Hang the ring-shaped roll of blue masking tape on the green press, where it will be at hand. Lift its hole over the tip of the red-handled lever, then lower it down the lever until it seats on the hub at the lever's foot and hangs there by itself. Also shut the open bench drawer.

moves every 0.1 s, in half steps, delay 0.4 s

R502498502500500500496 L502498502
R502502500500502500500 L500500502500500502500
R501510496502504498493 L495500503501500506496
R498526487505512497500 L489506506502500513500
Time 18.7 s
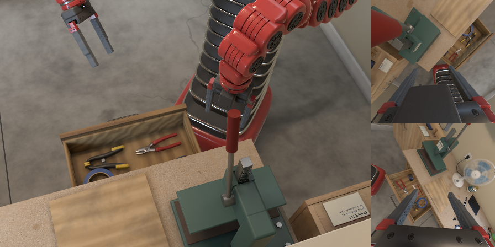C558 R457713429544573448470457415080e450684502 L535715388500600500411500545080e571653422

R494542479509518494496 L478510508502500521500
R493560470514528490500e519534471 L467516512505500527500
R490572466516534491497e526540466 L456516517506500536496e531552497
R491580462518540491500e540548460 L452516520505500540500e535554498
R494580462516542491497e551558452 L449518523507500542500e538554501
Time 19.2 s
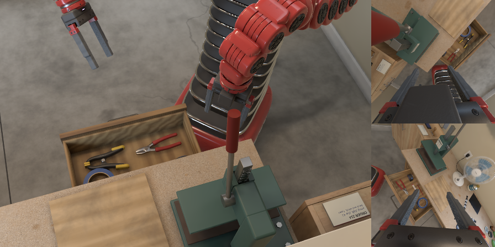C558 R457716427543573447465460415068e451686501 L534716389495600501411495545076e572655422

R496580467516544493500e565564442 L449514522507502542500e532554504
R499580471515544495496e578570437 L446512521509502542496e526558503
R500582476515544495500e581572441 L446512519509502542500e524566504
R502582478515546497496e578562449 L446512521509502542500
R502580480515546497500 L446510519509502542500e506582511
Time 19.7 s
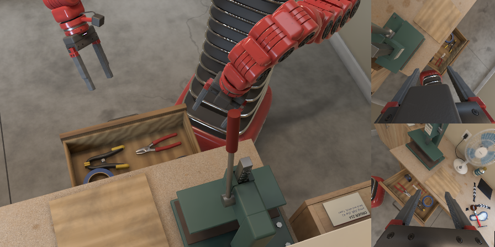C558 R455730420536576446444471422062e456693495 L525719392473596504415474545072e578664422

R502580480515544495497 L446510521509502542496e491594515
R498578477515544495500 L447510521507502542500e478604522
R496580475516544493496 L447512523507500542500e468606531
R495580473516544493500 L449514522505498541500e461602538
R497578473516544493497 L451512524505498541496e454600545
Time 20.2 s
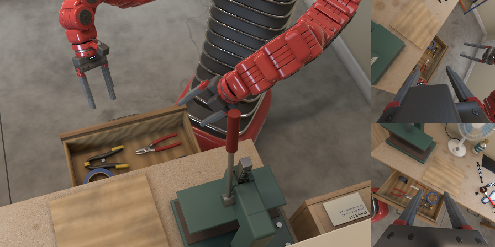C558 R455746415523581446422482440051e471706485 L514722395446584510427448544064e582676423

R497580473516544493500 L454514528505498541500e453598547
R497580473516544493500 L454514530505496541500e455594545
R497576473514542492500 L456512529503496539500e464586540
R496568475512538492500 L461510526504498535500e478580535
R497554483509532494500 L468506521503498529500e486566522
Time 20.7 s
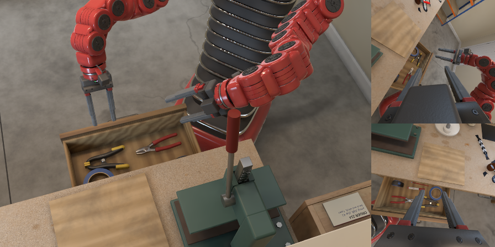C558 R454764408510587451406493467044e477714481 L502725400423562514448425541060e574701432

R498540487507524495500 L477504514502500521500
R499522494504516499500 L486502510502500513500
hold
hold
L501498504500500502500
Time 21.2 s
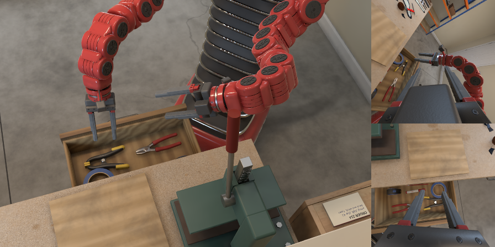C558 R454778404504590457401499489044e475716478 L495727404411543513464415538060e569714438

hold
R502498502 L502498502
hold
hold
R504496503 L502496502
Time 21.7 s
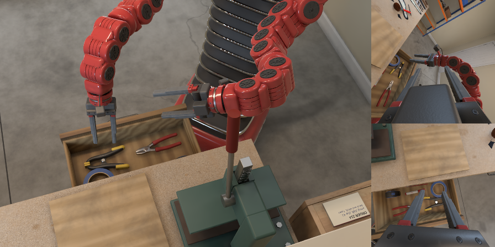C558 R453780403502591458400499495044e475716476 L494727404409539514468413538060e568717440

L503496505
hold
R502496502 L501496504
hold
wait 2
R502498502 L502498502
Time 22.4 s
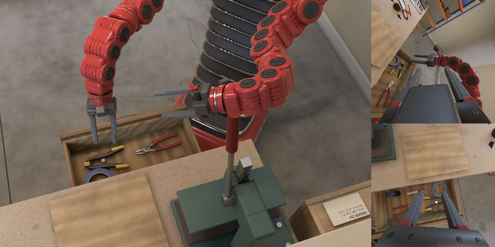C558 R453780403502591458400499495044e475716476 L494727405409539514468413538060e568718440

R502504502 L502504502
R502514502e492512499 L502514502e503518494
R502528502e492528499 L502528502e503532494
R502542502e492544499 L502544502e503548494
R502554502e494556499 L500556500e503558494
R502566502e494562499 L500566502e503566496
R502572502e494566499 L502572502e503570496
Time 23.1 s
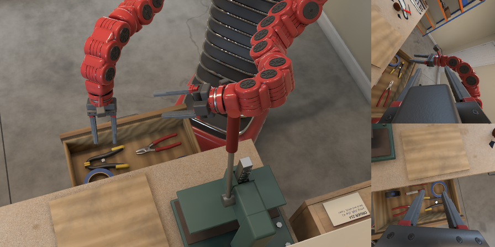C558 R453781403502591458400499494044e475717476 L494729405409539514468413538060e568718440

R502568502e494564499 L502568502e503568496
R502564502e494562497 L502566502e503566496
R502556502e494558497 L502558502e503558496
R502554502e494556497 L502556502e503556496
R502556502e494558497 L502556502e503558496
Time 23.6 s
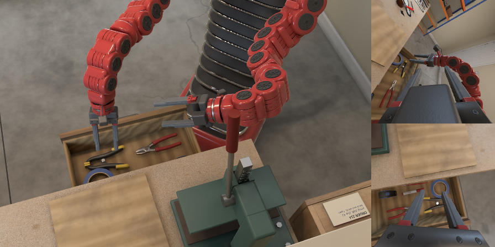C558 R453794403502591458400499494044e475728477 L494741405409539514468413538060e568730440

R502558502e494558497 L502558502e503560494
R502556500e494558497 L502556502e503560494
R502556500e494558497 L500558502e503560496
R502556502e494558499 L500558502e501560496
R500558502e494560499 L502558502e503562496
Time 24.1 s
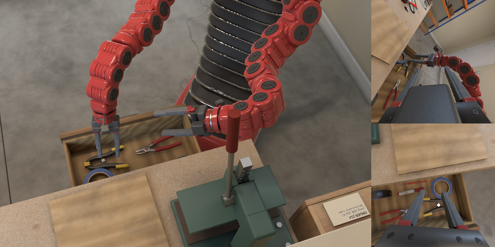C558 R453806403502591458400499494044e475740477 L494754405409539514468413538060e568742440

R500558502e494560499 L502556502e503560494
R502556502e494558497 L502556502e503560494
R502552502e496556497 L500552502e501558494
R502544502e496550497 L502544502e501552494
R502530500e496536497 L502530502e501536494
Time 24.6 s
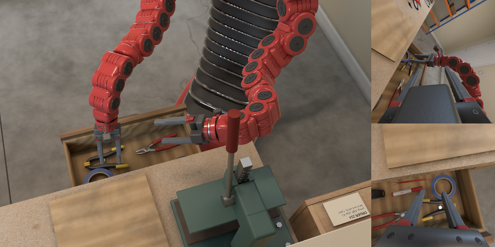C558 R453818403502591458400499494044e475753477 L494766405409539514468413538060e568754440

Re494522497 L502516502e499520494
hold
hold
R502500502
hold
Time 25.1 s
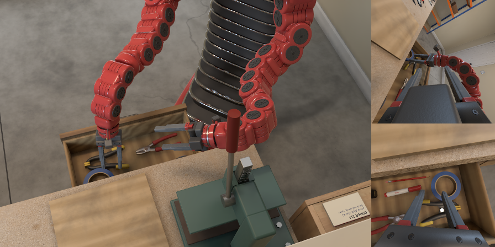C558 R454828403502591458400500494044e475764476 L494776405409539514468413538060e568766440

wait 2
R500506498
R501514492
R501530484
R500544478
R499560471500500498500
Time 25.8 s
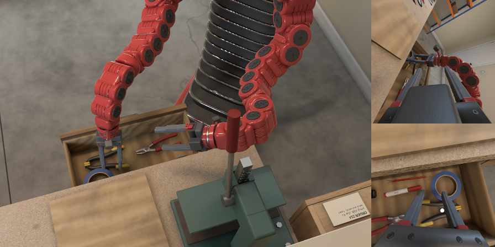C558 R454828403502591458400499494044e475765476 L494776405409539514468413538060e568767440

R499564471
R498558475
R498546477
R499530482
R502520488498502502500
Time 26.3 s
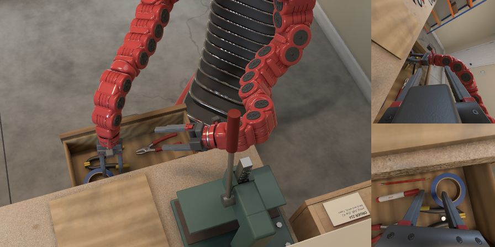C558 R454838398503591459400500493044e469762472 L494776405409539514468413538060e568767440

R501510496
hold
L500498502
R502496502500500500460
R502496502500500500460
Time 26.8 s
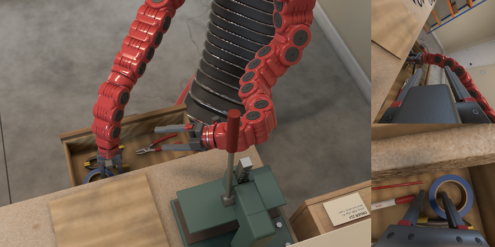C558 R453845394503591458400501495044e469762466 L494776405409539514468413538060e568767440

R501496504500500500460 L502498502
R503496505500500500468
hold
hold
hold
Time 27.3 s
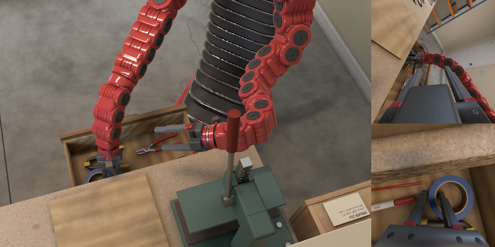C558 R453846394503591458400500495025e470763465 L494776405409539514468413538060e568767440

R504490503
R503482505
R501466504
R500450510
R498432522
R496420536
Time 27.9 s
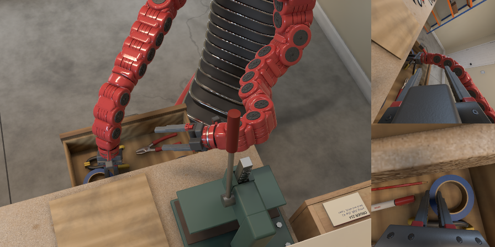C558 R454845394503591458400500495017e470762465 L494776405409539514468413538060e568767440

R494410556e485472571 L500498502
R491402574e493478584
R491410574e506488578
R492424555498500500500e515496553
R493440539e539518521 L502496500
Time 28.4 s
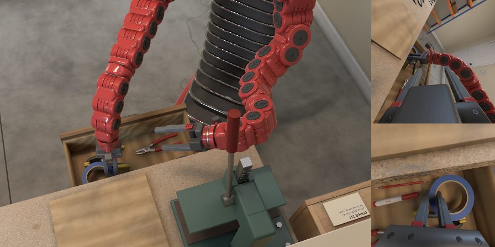C558 R453833398502591458400500495017e466755473 L494776405409539514468413538060e568767440

R494456535e555532500 L502498500
R495466542e558530492
R496470544e553520489
R499460549502498498500e553510489
R500444557500496498500e547500486
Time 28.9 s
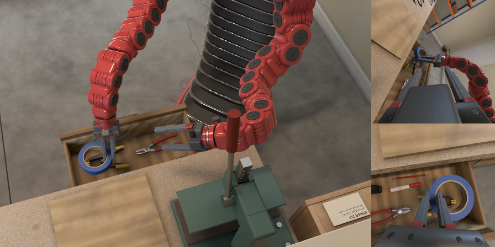C558 R452819408502590457400500494017e469754484 L494776405409539514468413538060e568767440

R509436554496490497500e541496489
R521436542491480496500e525498494
R535446518485470495500e507502497
R541456495481464495500e487512504 L500498502
R547460478477458494500e472516509
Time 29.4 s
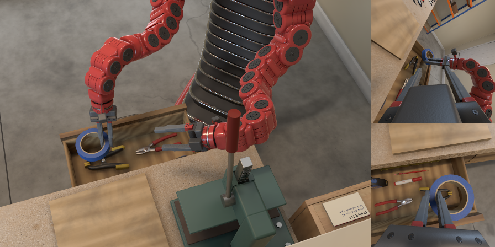C558 R450809418504590456400501493017e482758482 L494776405409539514468413538060e568766440

R548466472475456493500e465514512
R548464472473456493500e456512517 Le502498498
R551462477473456491500
R552462481473456491500
R556458483473456491500 L500496500
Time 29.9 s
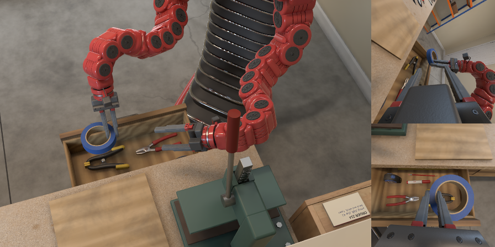C558 R456801418517584448404502473017e482759482 L494776405409539514468413538060e568766440

R557454488473458493500e461500513
R559454490473458493500e465502514
R556456492473460493500 L500498500
R552460491475462493500
R542468493479468494500
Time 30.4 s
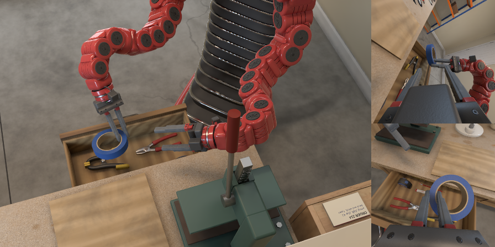C558 R466794414538572442416500445017e474760485 L494776405409539514468413538060e568766440

R533476496485476495500
R519482497488486498500
hold
R506494501
hold
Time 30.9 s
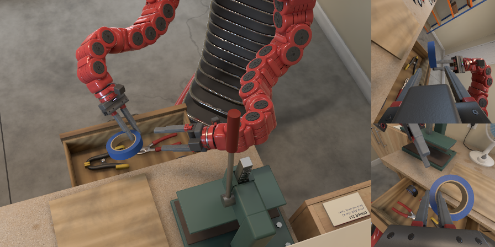C558 R477786412556561444433492426017e467759488 L493776404409539514468413538060e568766440

hold
L493498503
L487502506500500498500
L472506507
L460512509
L450516509
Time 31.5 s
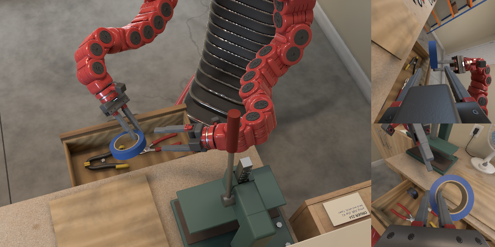C558 R478785411559558444437490423017e466759488 L494776404409539514468413538060e568766440

L445518511
L449518513
L456516510
L468512507
L479508506
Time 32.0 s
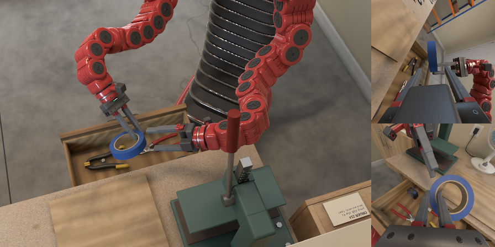C558 R478785411559558444437490423017e466759488 L486778405409540514468413538060e566766440

L489504504
hold
hold
L502498502500500500460
L502498502500500498460
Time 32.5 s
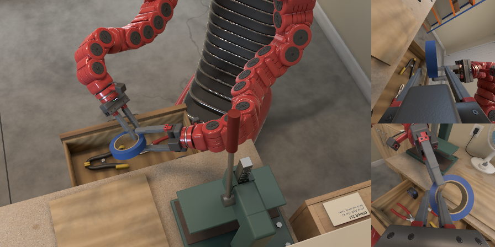C558 R478785411559558444437490423017e466759488 L479782407409540514468413538060e562766440

L502498502500500500460
L500498502500500500460
L502498502500500500470
hold
R502498502500500500522
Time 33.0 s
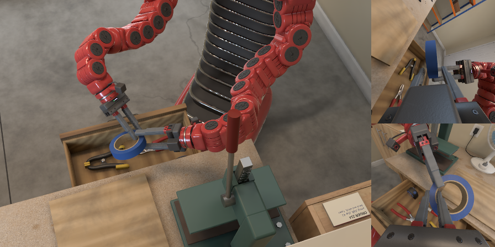C558 R478785411559558444437490423017e466759488 L478782407410540514467413537037e562766441

hold
hold
hold
hold
hold
R502496502
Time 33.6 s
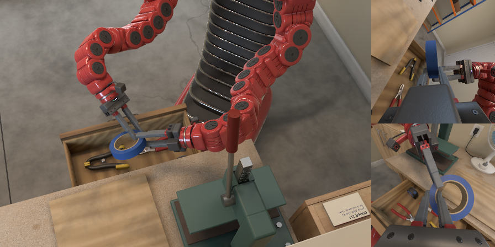C558 R478785411559558444437490423030e465759488 L478782407410540514467413537024e562766441

R497492506
R490486510
R474478522
R458472531500500502495 L500494502
R439474536497502504500 L502486500500496502500
R425480531497504508490e438468542 L505474497499492504500
R424496517496508513500e453474534 L509450494497484508500e479508527
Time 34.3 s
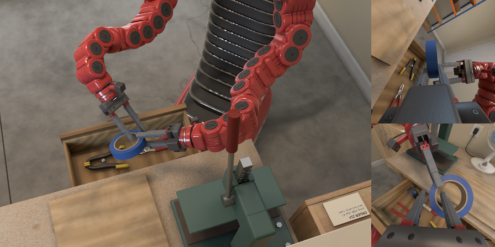C558 R477784412559558444437490423039e464758489 L478782407410540514467413537024e562766441

R429510500492512523494e472478521 L515424486496476511500e473506538
R442524486491518529500e534516492 L519398485495468515500
R445530476490526535494e571538466 L524382480495462517500
R448540487494534533500 L526372478497458520500e467484549
R446552505499540530495 L529368477496456522500
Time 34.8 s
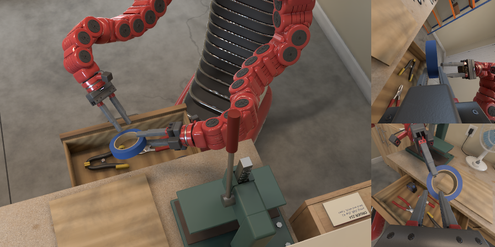C558 R465781417555560442435486425028e456754495 L479779406409539510467413536024e560767443

R445564533504544525500 L528366479494456521500
R447574558509546520500 L528364479494456521500
R453584581516546515500 L530364479494456521500
R462588597521544510496 L530362477494456521500
R474594611524542504500 L532362479494456521500
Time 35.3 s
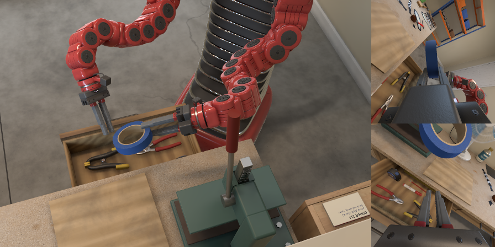C558 R452788414528566430427467440011e471762490 L484755402406528482468410530024e552763455

R485592619524538500495 L532362477494456521500
R498594626525536496500 L534362478492456523500
R506590629527532495500e556538530 L534364480492456523500
R518590627528528493500e559526523 L534364482492456521500
R521586624528526491500e556518518 L538362480494456521500
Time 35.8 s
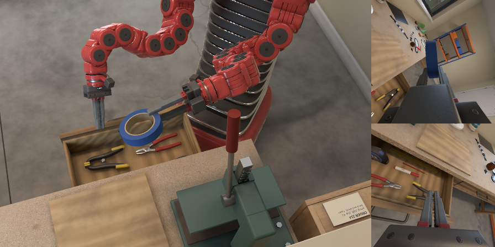C558 R444803429504573432416465458004e483772492 L489731397411516457471407525024e545756460

R526588604524522490500e553514511 L538364482494456521500
R524586579520516491500e546508504 L540364483492456523500
R522582549515510495500e539506499 L540366483492456521500
R519574520509506497500e529508497 L542368483492456521500
R512554502 L544376481492458521500
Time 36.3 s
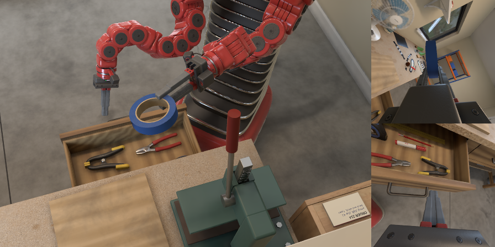C558 R444821453493583445407474473000e495780498 L495705393427503431477405521024e537745464

R509538495 L553390479495460519500
R505520497 L561416474495462517500
L572442470495466515500
L586466464494470513500
R502498500 L590484461496474511500
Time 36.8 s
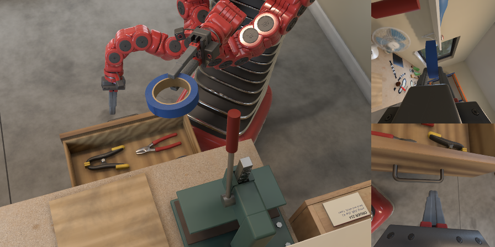C558 R448838462492588454405480478000e502782499 L504677388454490412486403518024e527728464

L588496461496476511500
L582498464496480509500
L561500474497484508500
L544498483
L524498492499494504500
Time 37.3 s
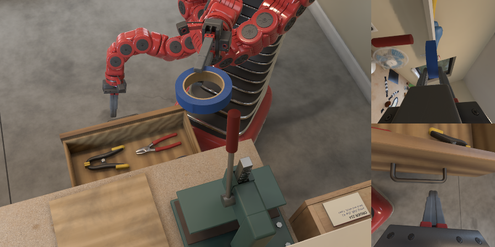C558 R448840462492588454405480478000e503783499 L517668382474484405491402519024e527725460

hold
hold
L504496501
hold
hold
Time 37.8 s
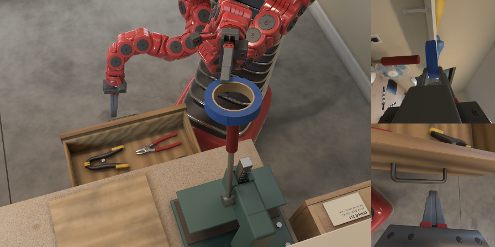C558 R448840462492588454405480478000e503783499 L528668377485482403494402519024e531728455

hold
L502508500498498500500
L501522496500496500500
L502548490500494500500
L501572484502490502500
L500598478504486503500
L499614473503484505500
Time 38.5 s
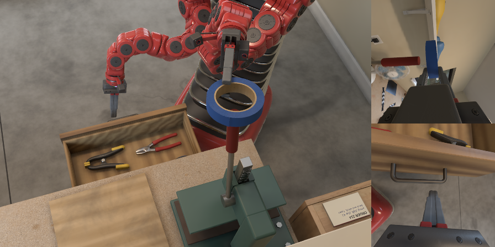C558 R448840462492588454405480478000e503783499 L529669376486482403494402519024e531729455

L497620471505484505500
L493620468507484505500
L489610468511484506500
L486602467513486506500
L485588469513488506500
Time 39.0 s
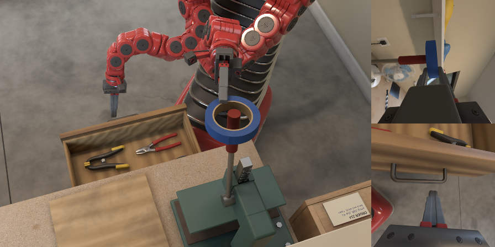C558 R448840462492588454405480478000e503783499 L529686372494483402494402517024e531745457

L485580471513490504500
L490572476511490504500
L494568479509492504500
L497564481
L505560483504496503500
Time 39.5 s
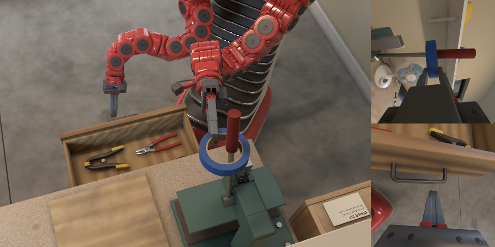C558 R448840462492588454405480478000e503783499 L526707365505491401497400509024e531756458

L509560481504496503500
L511558482504496501500
L511558482506498499500
L511556484507498497500
L513552484508498491500
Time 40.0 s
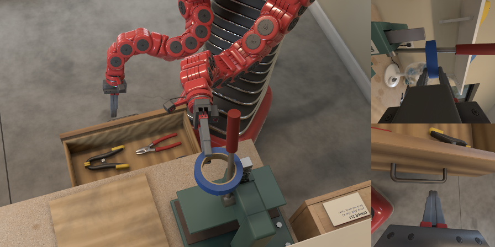C558 R448840462492588454405480478000e503783499 L525721360510496401499400504024e533762457

L512548488509498483500
L512542490511500473500
L513538494512500466500
L513530496513500464500
L511522498510500465500
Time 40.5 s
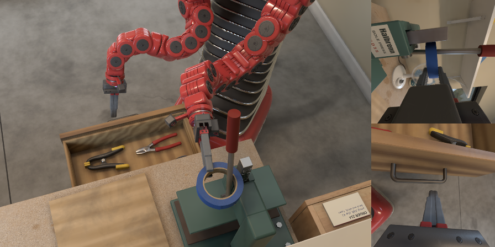C558 R448840462492588454405480478000e503783499 L527732357512500401497400500024e536767456

L508514499509500471500
L506510501506500479539
hold
hold
hold
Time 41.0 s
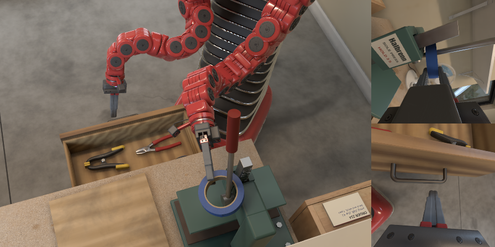C558 R448840462492588454405480478000e503783499 L529740355513506401474404491024e538770455

hold
hold
hold
hold
R502498498 L501496508
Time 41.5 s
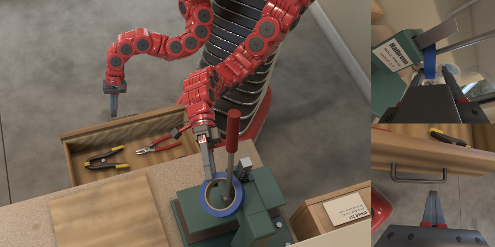C558 R448840462492588454405480478000e503783499 L529741355513507401467406489054e538770455

R503498492 L501496518
R505498483 L498496536
R507496473 L496496554500502500500
R511496459 L497490573500506500500
R518496446e507500481 L501484584500514500500
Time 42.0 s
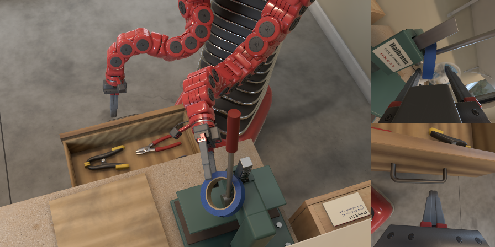C558 R448840462492588454405480478000e503783499 L529741356513507401468406489063e538770456

R525496429e510504479 L509476589500522500500
R531494414500500500500e511502473 L516472590500530500500
R537494395 L520470581500534500500
R541492385498500500500e509494463 L522474571500534500500
R543490382e502498464 L519476554498526500500
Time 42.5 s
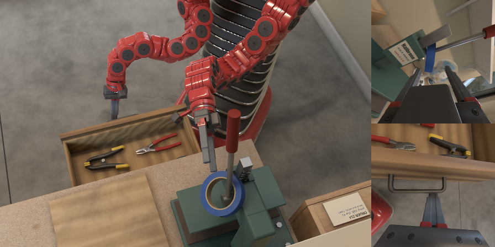C558 R450840455491589455404480478000e504782496 L528740368508507401467406490063e538772464

R543488382 L513480539498518500500
R543488384 L508488524
R543488382
R543488382
R543488382
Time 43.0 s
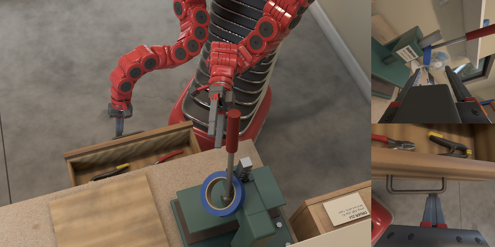C558 R457841433491589456404480479000e505782489 L531735383486507401466406498063e544773475

R542488388 L504496501
R539488395
R534488409
R530490424
R525490441
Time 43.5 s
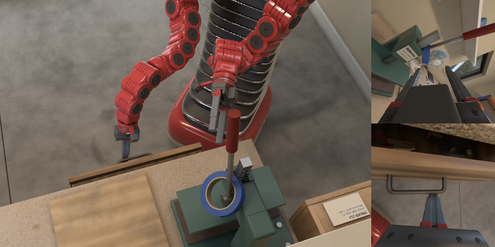C558 R464841411491589456404480479000e501779481 L532735385484507402465406499063e545773475

R521490453
R516490466
R512490478
R512488480
hold
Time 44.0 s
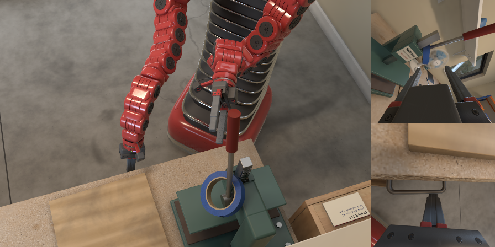C558 R468841398491589456404480479000e493774475 L532734385484507402465406499063e545773475

hold
L504500499
hold
hold
hold
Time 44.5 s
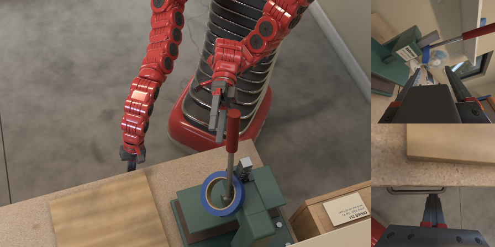C558 R469841397491590456404480479000e491773473 L531734385484507402465406499063e545773475

hold
L507500497
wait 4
R511488486
R507488493494498499520
R503486509 L504498499
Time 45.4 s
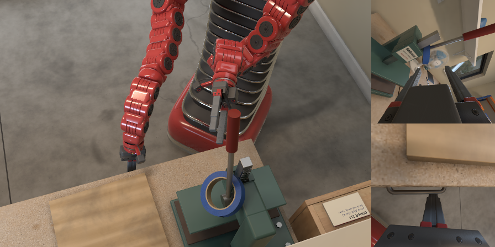C558 R469841397491590457404480479000e491773473 L532734385484507402465406499063e545773475

R497484530496498499540
R490480557496498499540
R477480581500500500529 L504496503
R469478592500502500500 L499498504
R470478590
R475478571
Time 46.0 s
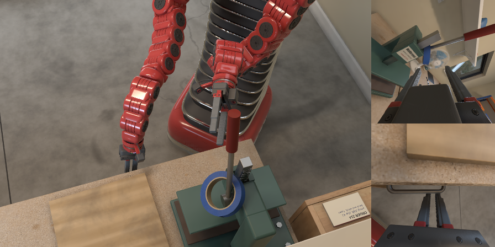C558 R469840398492589455404480478026e496775476 L532735384484507402465406499063e545773475

R485486552
R491490527
R500496514
hold
hold
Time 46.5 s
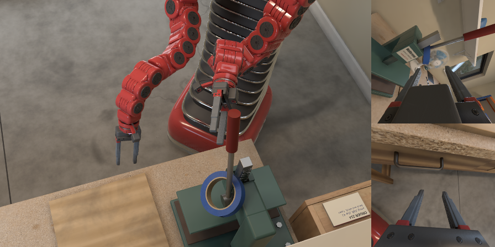C558 R464836413492588454404481479048e503777481 L532735384484507402465406499063e545773475

hold
hold
hold
hold
R498496500
hold
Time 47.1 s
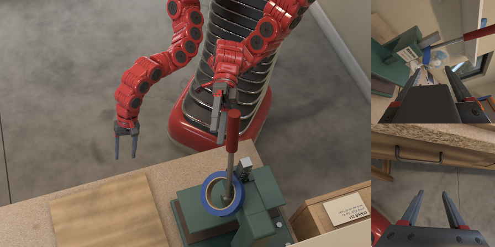C558 R463835416492589455404480479048e504777482 L532735384484507402465406499063e545773475

hold
hold
hold
hold
hold
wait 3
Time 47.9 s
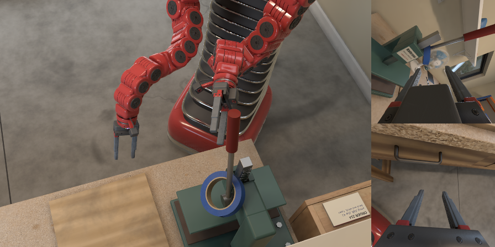C558 R463835416492589455404480479048e504777482 L532735384484507402465406499063e545773475

hold
hold
hold
hold
hold
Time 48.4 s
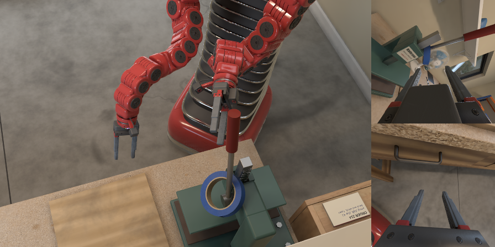C558 R463835416492589455404480479048e504777482 L532735384484507402465406499063e545773475

done
